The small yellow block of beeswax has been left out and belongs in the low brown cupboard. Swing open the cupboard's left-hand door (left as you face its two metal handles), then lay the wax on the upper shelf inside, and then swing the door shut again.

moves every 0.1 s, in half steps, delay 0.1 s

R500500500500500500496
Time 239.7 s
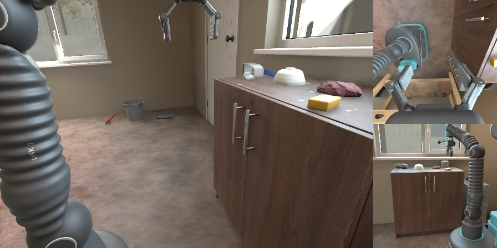C521 R505495373500600500598500520096e431485334

R503506507503506501500
R507518517507514502491
R513530527511522500500
R516536535513528501487
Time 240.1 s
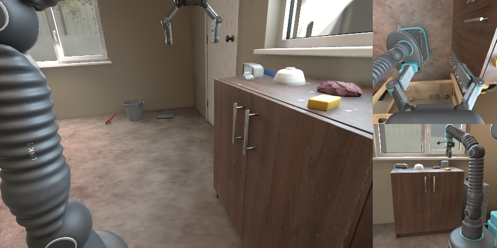C521 R506497376499600503599500513092e431485334

R521540541515530500500
R521542541517532500494
R521542541518532497500
R521542541518532497494
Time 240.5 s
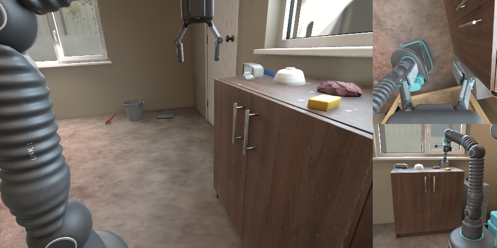C521 R510506384501599514600500490077e430485334

R521542541516534496500
R521544541516534496495
R521542541517532493500
R521542541517532493495
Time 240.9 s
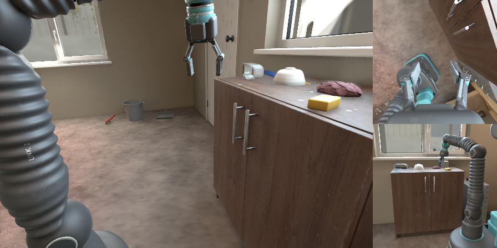C521 R515517394510596525593500464067e428485333

R521542541516532492500
R521542541515532490500
R520542540513534490500
R522542539513534490495
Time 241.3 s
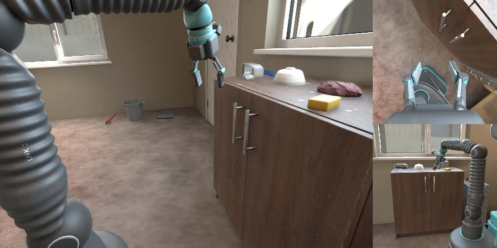C521 R519526403522592532582500442063e426485332

R522542541513532489500
R522542541513532489494
R522542541512532487500
R522542539512532487495
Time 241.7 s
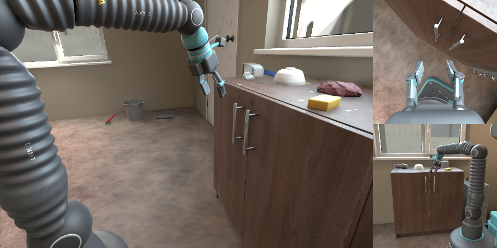C521 R523534411535588533568500426052e427485332

R520542540509534486500
R522544539508534486494
R522542539509532486500
R522542539509532484500
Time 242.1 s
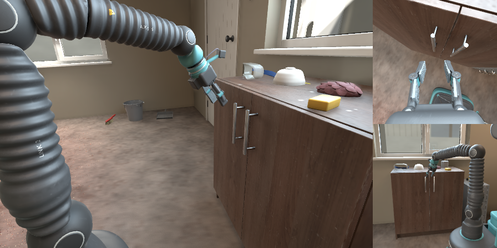C521 R528543419551581528548500412042e430485334

R516536537507528484500
R514530531505524490500
R509518518503516492500
R505508507
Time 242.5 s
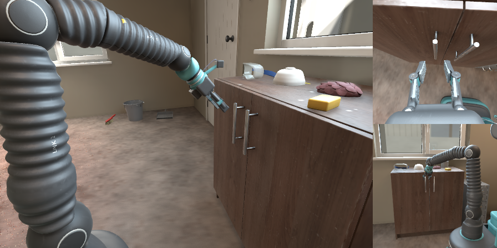C521 R532551426564575519529500404042e435486342

hold
hold
R514518503500502500494
R530538505
R542554509
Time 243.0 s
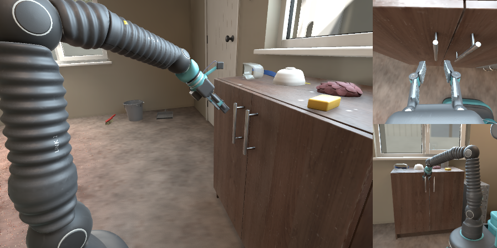C521 R533552427565574519528500404042e436486343

R547556511
R545554510
R535542508
R526530505
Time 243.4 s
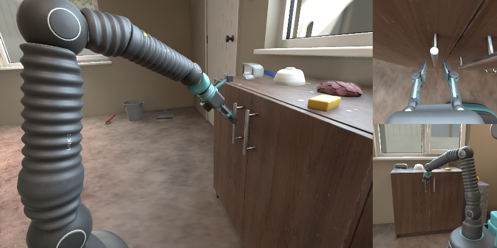C521 R543565429564574518528500404036e445488352

R517522504
R507510502
R503502501
hold
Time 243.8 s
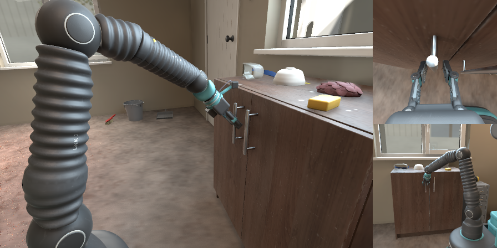C521 R546568430564574519528500404036e447489354

R500500500500500500464
hold
hold
hold
hold
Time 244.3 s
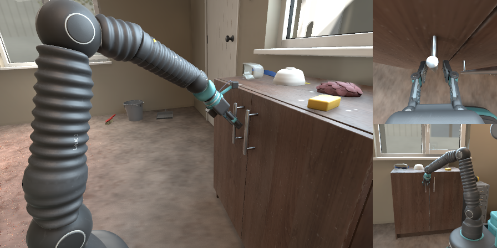C521 R546568430564574519528500404033e447489354

hold
hold
hold
hold
R491500499
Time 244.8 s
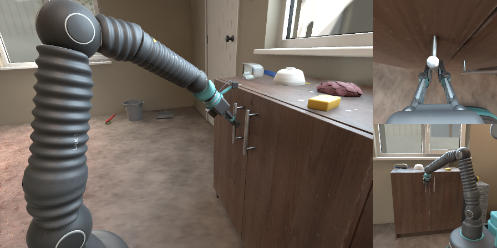C521 R546568430564574519528500404012e447489354

R480500497500502500500
R464500497500504500500
R447500497501506502500
R423500500499508503500
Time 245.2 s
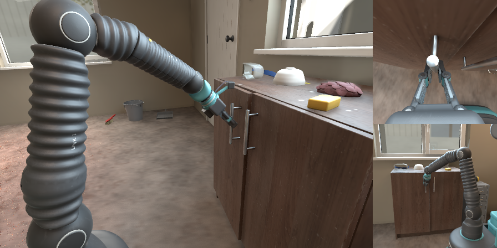C521 R540568429565574517525500403012e444488352

R405500505499512503500
R397500510501512502500
R398500519501512502500
R398500525500512500500
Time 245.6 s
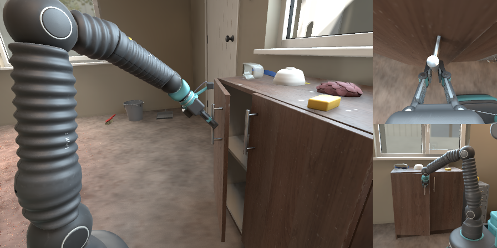C521 R522568431566574511517500401012e438487349

R399500533500512500500
R401500539503512501500
R403500544503512501500
R408500551502512499500
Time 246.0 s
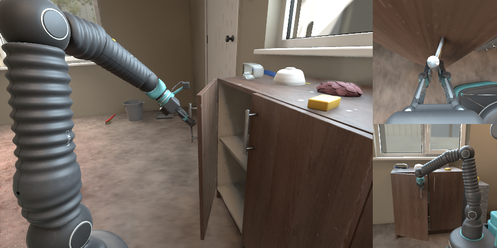C521 R498568439567574504506500400012e434487352

R412500556500510500500
R417500563501512502500
R419500568503512501500
R423500573502512499500
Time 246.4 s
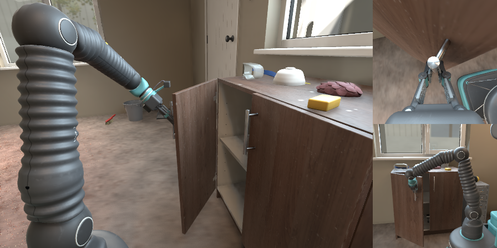C521 R480568451567575497496499400012e431490363

R427500578502512499500
R431500583502512499500
R437500587502512499500
R445500590502510499500
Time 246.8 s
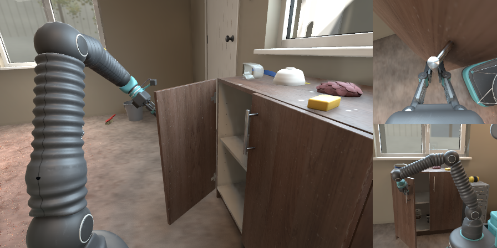C521 R465568468566574490486499401012e427497381

R450500593502510499500
R457500594502512499500
R463500592502512499500
R475500579502508499500
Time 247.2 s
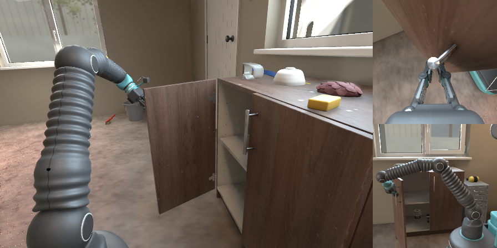C521 R455568487565574484477499403012e424510400

R483500560502506499500
R492500533
hold
hold
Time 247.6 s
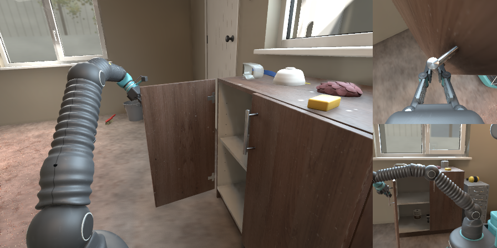C521 R453568495565574483474500403012e422518408

R503500501500500500519
hold
hold
hold
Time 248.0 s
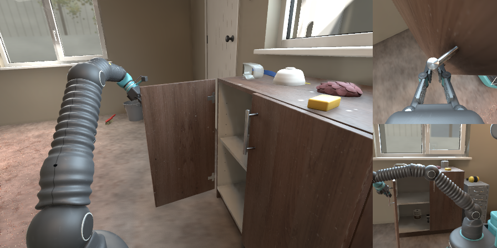C521 R453568495565574483474500403023e422518409

R500500500
hold
R496498500500500500505
R480482504
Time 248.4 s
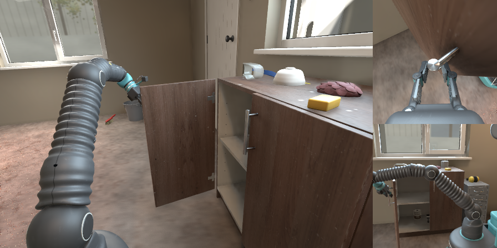C521 R453568495565574483474500403033e422518409

R461460509
R449436512500496500500
R450420509499494498505
R468406500499490498500
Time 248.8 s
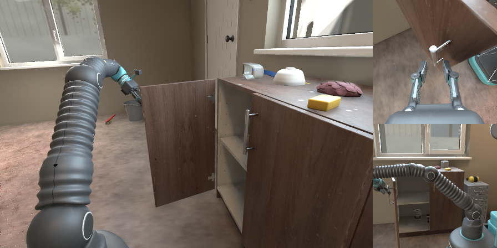C521 R443556497565574484477500403041e418520410

R490398491499486498506
R503390481501484497500
R510396477500482496500
R525404465499482496500
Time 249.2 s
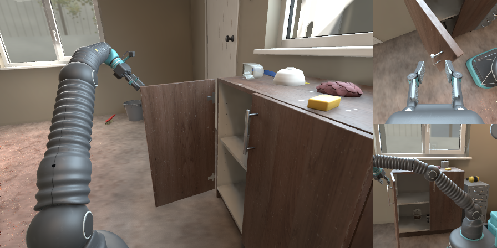C521 R443534494568573492488500401046e417515406

R539416452499482498505
R556440439500484500500
R567462431501486502500
R574482426501488502500
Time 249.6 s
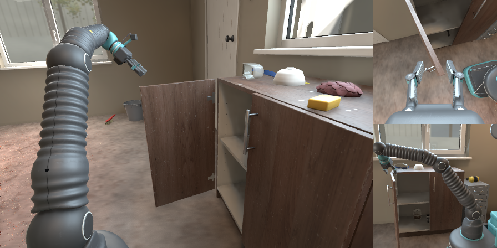C521 R454520482568573500500500400051e423501388

R575492423501488502505
R575496423499490503500
R576496425499490503500
R576496425499490503500
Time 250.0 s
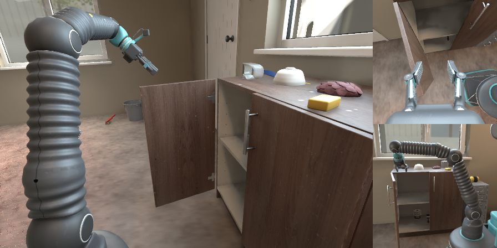C521 R468519467567574505507500400056e427492371

R577496423500490504505
R578496424500490504500
R576496425499490503500
R576496425499490503500
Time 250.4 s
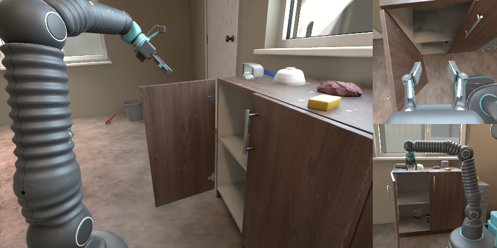C521 R487519449565576510516500401061e431486349

R575494423501490502505
R575496423501490502500
R575496423499490503500
R578496424499490503500
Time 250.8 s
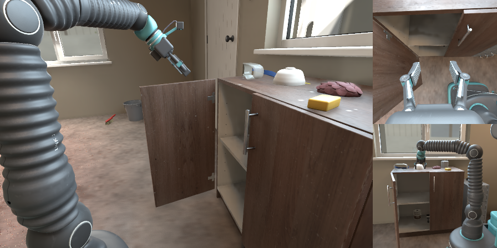C521 R503518433562577515524500403066e429485336

R578496424498490501505
R576496425498490501500
R576496425499490503500
R576496425499490503500
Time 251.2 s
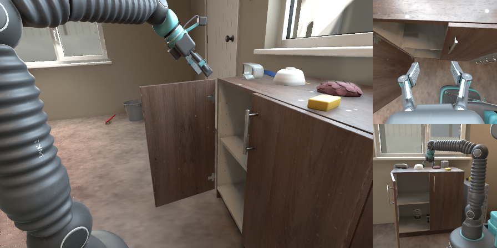C521 R519517417559578520531500405071e426485330

R575496423498490501500
R575496423498490501500
R578496424498490501505
R578496424498490501500
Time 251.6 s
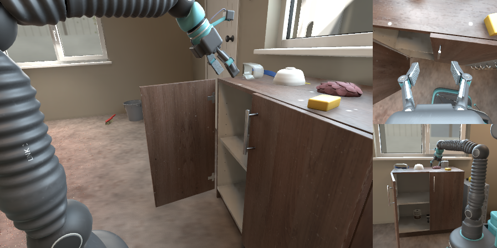C521 R536517401556579524539500408071e425485331

R578496424498490501500
R578498424499490503500
R578498424499490503505
R576496425498490501500
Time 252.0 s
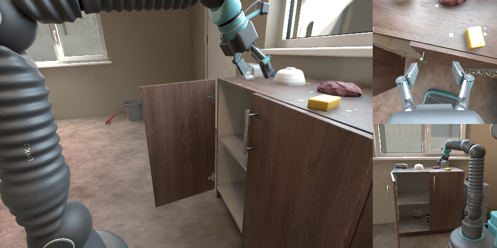C521 R552516384552580528546501411081e433485335

R576496425496490501500
R576498425496490501500
R575498428498490501500
R563498437498492501500
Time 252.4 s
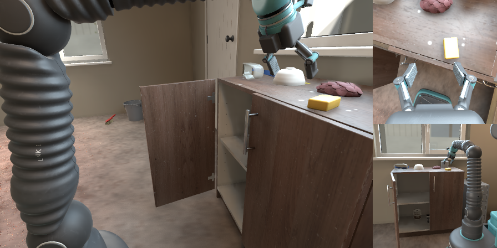C521 R568515368549582531553500415081e446487336

R549498451498494501500
R528498474
hold
hold
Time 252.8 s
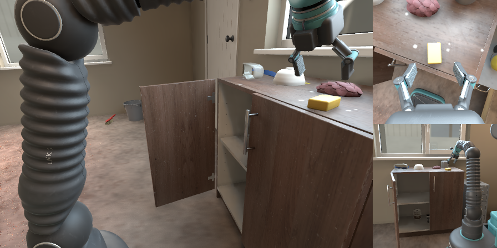C521 R576515362548582532555500417081e454488335

R497500499
R500504500
R509518507
R521534515
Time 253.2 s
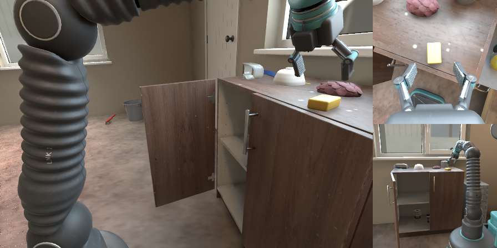C521 R576516362548582532555500417081e454488335

R530550521500502500500
R531556524
R528552521500502500500
R522540517
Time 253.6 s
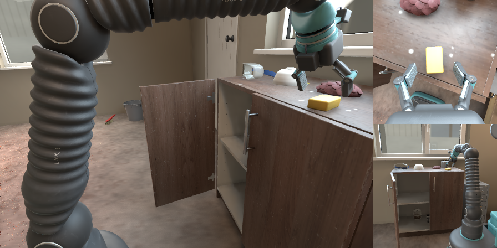C521 R582527367548582531554500416081e459490337

R516530513500502500500
R512522508
R506510504
R503504501
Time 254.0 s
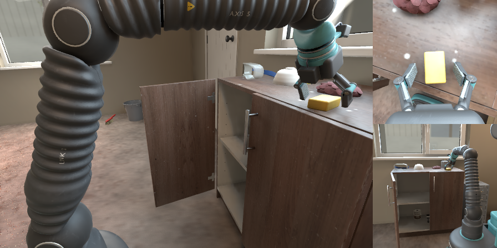C521 R585532369548582530553500415081e461491338

hold
R500500500500500500460
R500500500500500500460
R500500500500500500460
hold
R500498500500500500460
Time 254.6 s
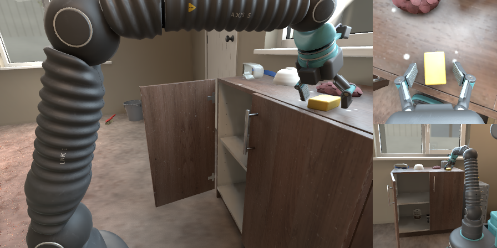C521 R585532369548582530553500415074e461491338

hold
hold
hold
R497498499
R491484495
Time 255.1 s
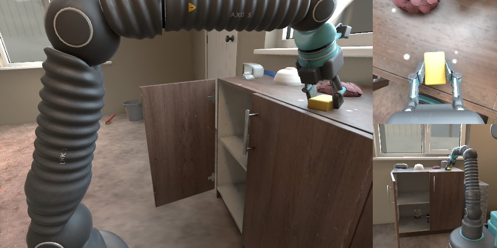C521 R585532369548582530553500416045e461491338

R486470491
R480460488
R480460488
R486472492
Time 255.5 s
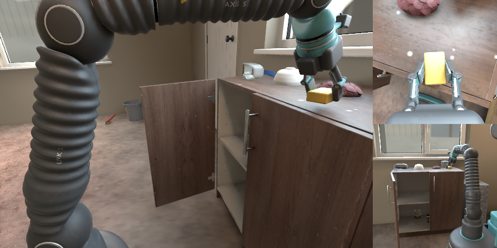C521 R582526367548582530553500415045e459490337

hold
hold
R483500524
R467500552
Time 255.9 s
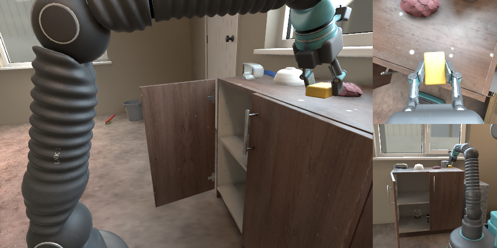C521 R581524366548582530553500415045e458489337

R452496575499502498500
R447498585
R443498591
R443498591
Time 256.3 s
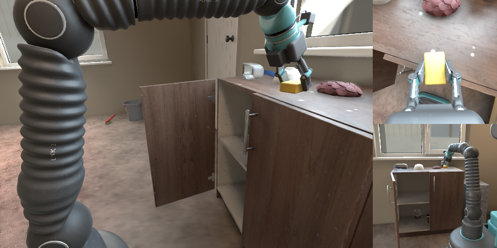C521 R569524385549582529552499415045e449487339

R443496591503500501500
R444498593
R444498593500502500500
R443496591
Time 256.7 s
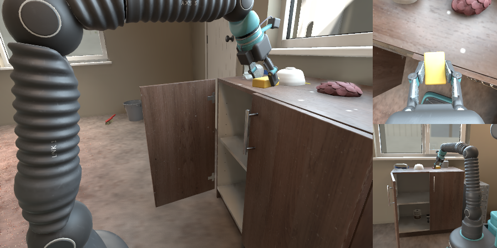C521 R557523405550582529551499414045e444487342

R443498591
R444500593501500502500
R446504592
R448512591
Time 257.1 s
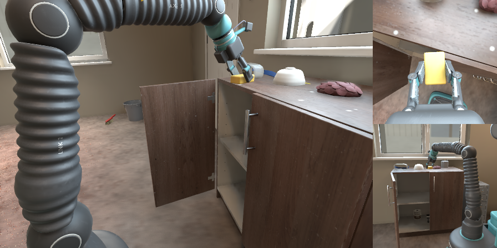C521 R546523422549582528551499414045e443487344

R459536581502500499500
R471564569
R490588547
R505600528500502500500
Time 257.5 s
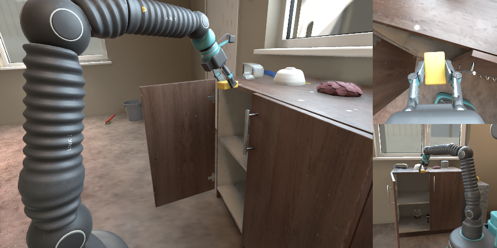C521 R539535439550582529550499414045e445488351

R513606516
R514604514
R515604511
R515606511
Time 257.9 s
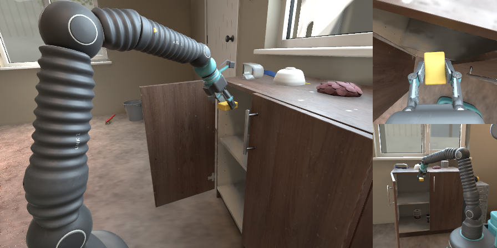C521 R542558443550582528550499413045e449490356

R514606514
R514604514
R513604512
R515604511
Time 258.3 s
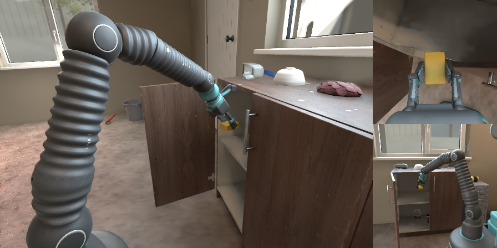C521 R544578445550582528550500413045e454493362

R516604513500502500500
R514600514
R511588511
R507568508
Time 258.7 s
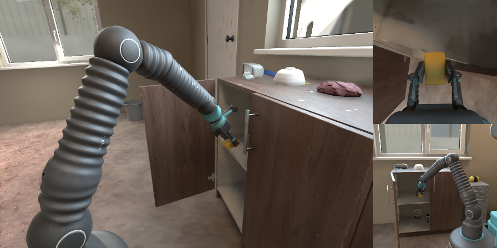C521 R548600448550582528549499413045e463499371

R504536505
hold
R500498500
hold
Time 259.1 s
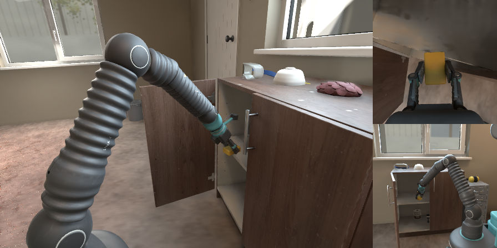C521 R548607449550582528549500413045e466502375

R504500500
R527506513
R552512529
R574518542
R585518548502500499500
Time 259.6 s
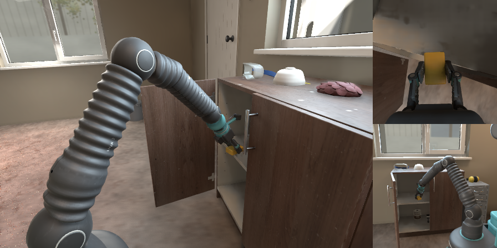C521 R556609453550582527549499413045e473508380

R590524549
R585526548
R566534536
R544536524
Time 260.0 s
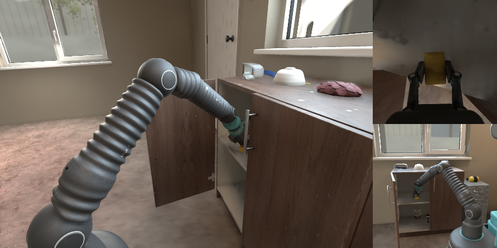C521 R572613462550582528549500413045e483519387

R525530514
R513522506500500500522
R505510502
hold
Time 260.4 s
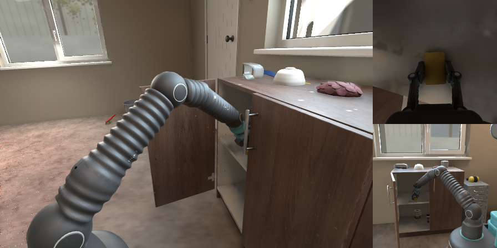C521 R579620466550582528549500413045e488527391

hold
hold
hold
hold
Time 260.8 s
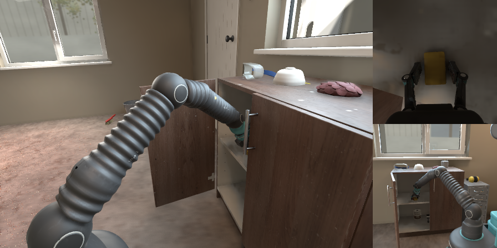C521 R579620466550582528549500413067e488527391

hold
R479478489
R456456476500500500494
R434440470
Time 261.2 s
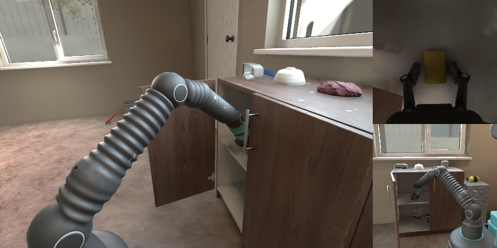C521 R577619465550582528549500413067e487525390

R419446469500500500500
R404454475
R396466481500500500491
R393472484498502501500
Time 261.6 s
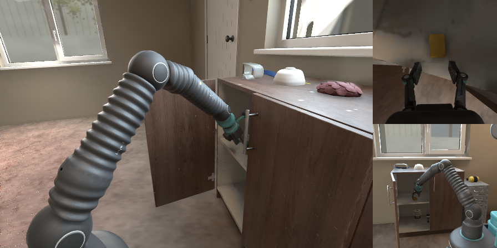C521 R561608459550582529549500413061e475510382

R390470487500506500500
R389470492500510500500
R391468496500512500495
R392468499500514500500
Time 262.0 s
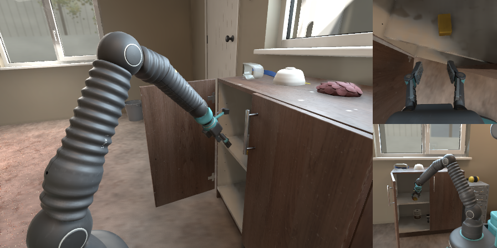C521 R535600456552581526545500411054e456498375

R392468499501516497495
R393468501501518497500
R393466501501518497500
R391468502501518497500
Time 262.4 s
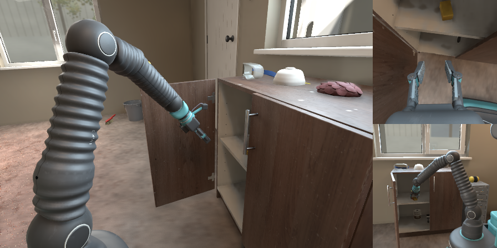C521 R515594456556580521536500407046e447494371

R391468502499518498495
R391468502499518498500
R393466501499518498500
R393466501501518497500
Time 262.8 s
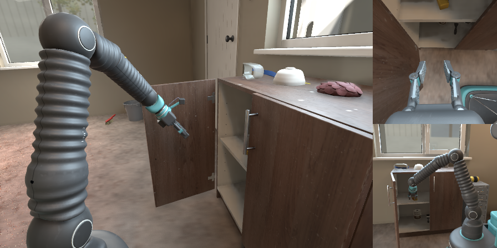C521 R489587456561578514522500402041e435491367

R391466502501518497495
R391468502499518498500
R391468502499518498495
R391468502499518498500
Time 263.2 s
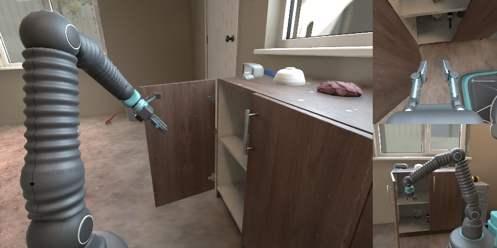C521 R467579456564576506509500400034e427491366

R392468504499520498500
R393468512499520498500
R398468525499520498500
R415470553499520498500
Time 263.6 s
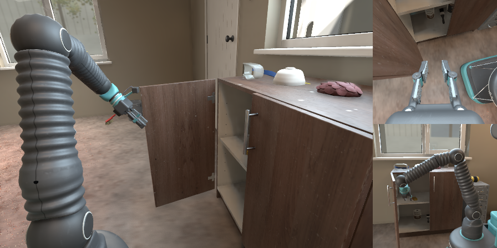C521 R444572457566575498496501400032e420493372

R439476580497520499500
R471484602497516499500
R494490612500514500500
R510494612500512500500
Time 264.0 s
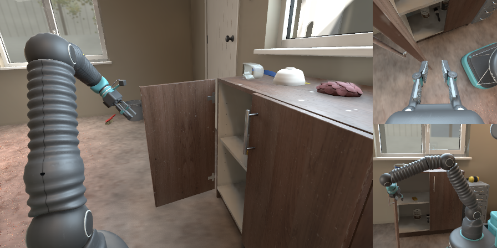C521 R434567471566574489484500401032e416501386

R513496611500510500500
R514496596500508500500
R510498575500506500500
R507500545
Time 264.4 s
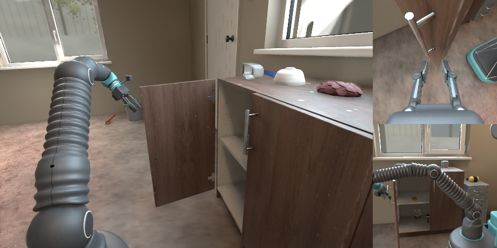C521 R436566495565575483475500403032e415522411

hold
hold
hold
R526504494
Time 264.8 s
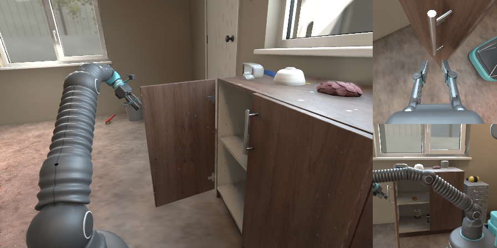C521 R436566499565574483475500403032e415525414

R551508487
R563508484
R558508484
R547508488
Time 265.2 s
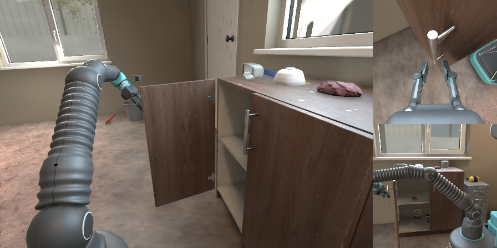C521 R448568496565574483475500403032e420519410

R533504491
R516502496
hold
hold
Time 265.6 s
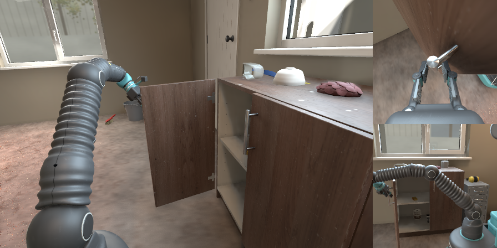C521 R452568495565574483475500403032e422518409

R500500500500500500469
hold
R500500500
hold
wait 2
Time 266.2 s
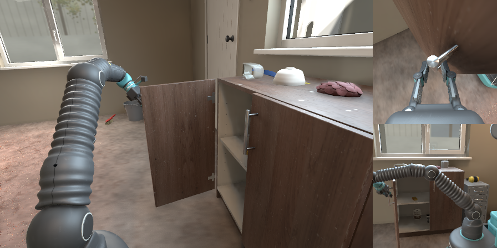C521 R452568495565574483475500403014e422518409

hold
hold
R500500496
R506500476500498500500
R516500453500494500500
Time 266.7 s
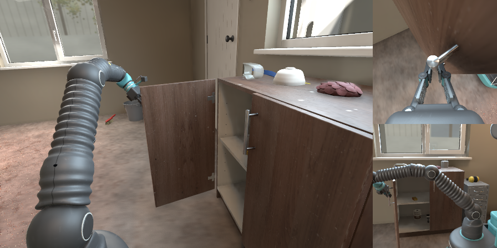C521 R452568494565574483475500403012e422516407

R527500427500492500500
R537500413500490500500
R547500406500488500500
R553500406500488500500
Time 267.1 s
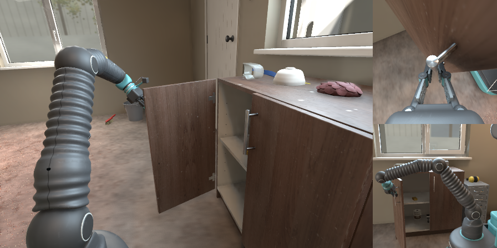C521 R457568481566574488482500402012e424505394

R560500408498488501500
R566498412498488501500
R571498418498488501500
R575498423497488499500
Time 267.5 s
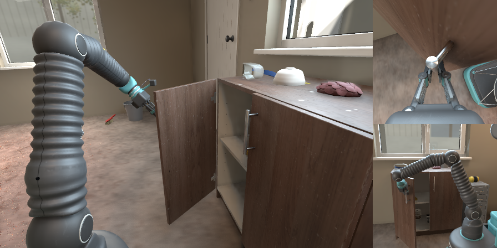C521 R470569461567575495492501400012e429493373

R582498429499488498500
R586498434500488500500
R591498441500488500500
R595498446499488498500
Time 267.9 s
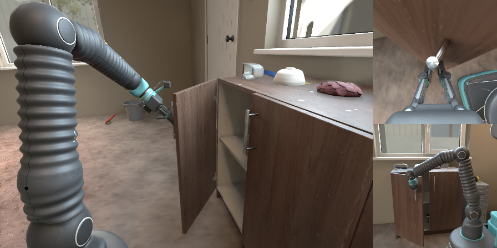C521 R487569446567575501502500400012e432488357

R597498451499488498500
R600498459500488500500
R602498464498488501500
R605498472497488499500
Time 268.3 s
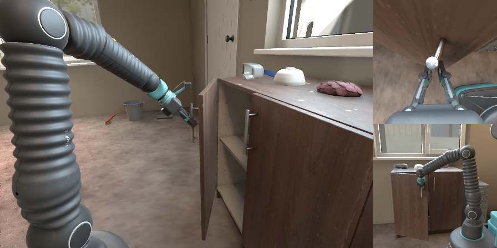C521 R507569435566574508512501401012e434486349

R607498477499488498500
R607498484499488498500
R600498491500488500500
R587498496500490500500
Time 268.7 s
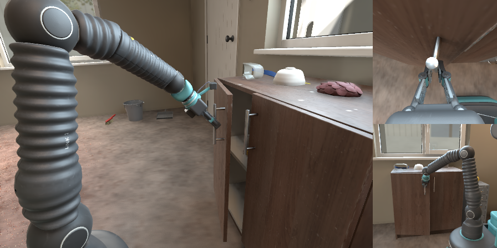C521 R530569430565574515522501402012e440487349

R565498500497494499500
R541498501497496499500
R523498499
R515498500
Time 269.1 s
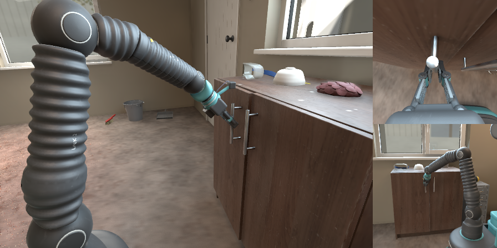C521 R545569430565574519528500404012e447489353

R508498499498500501500
hold
hold
R502498499500500500526
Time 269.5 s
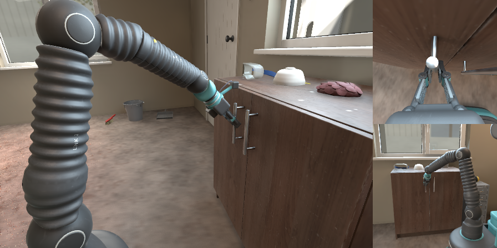C521 R546569430564574519529500404012e447489353

hold
hold
hold
hold
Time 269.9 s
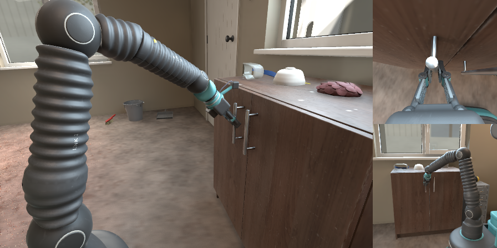C521 R546569429564574520529501404020e447489353

hold
R501500502
hold
R498498501500500500507
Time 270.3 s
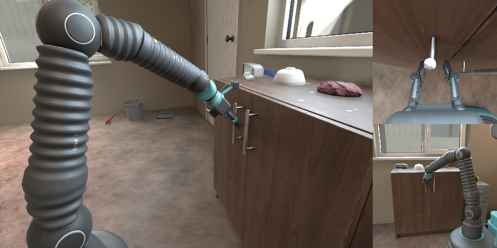C521 R547569429564574519529500404038e448489353

R481488497
R461476489500500500511
R444466483
R433460481500500500513
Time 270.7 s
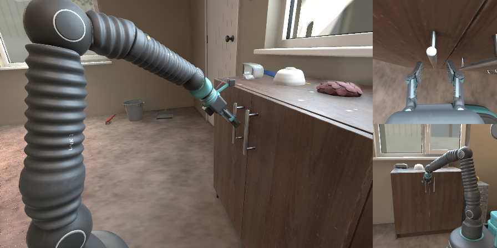C521 R540564428564574520529500404055e442487349

R427456479
R427458479498500501508
R439464481
R454472486
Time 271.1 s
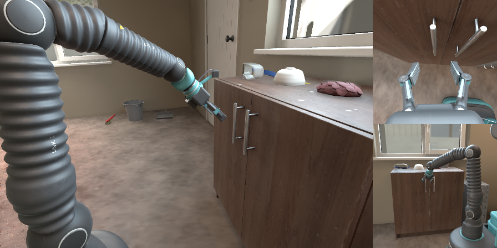C521 R525555423564574519529500404071e432485338

R474486493
R490496497
hold
hold
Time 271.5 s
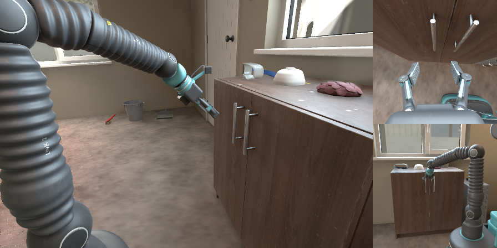C521 R521554422564574519529500404071e430485335

hold
hold
hold
hold
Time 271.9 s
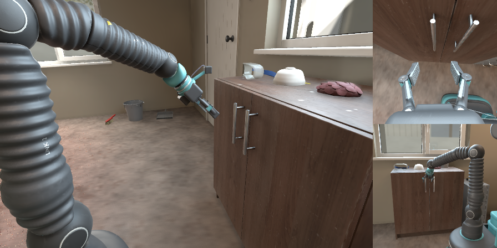C521 R522554422564574519529500404071e430485335

hold
hold
hold
hold
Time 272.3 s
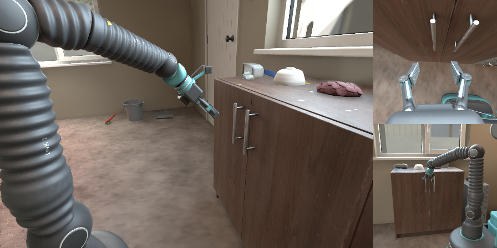C521 R522554422564574519529500404071e430485335

done
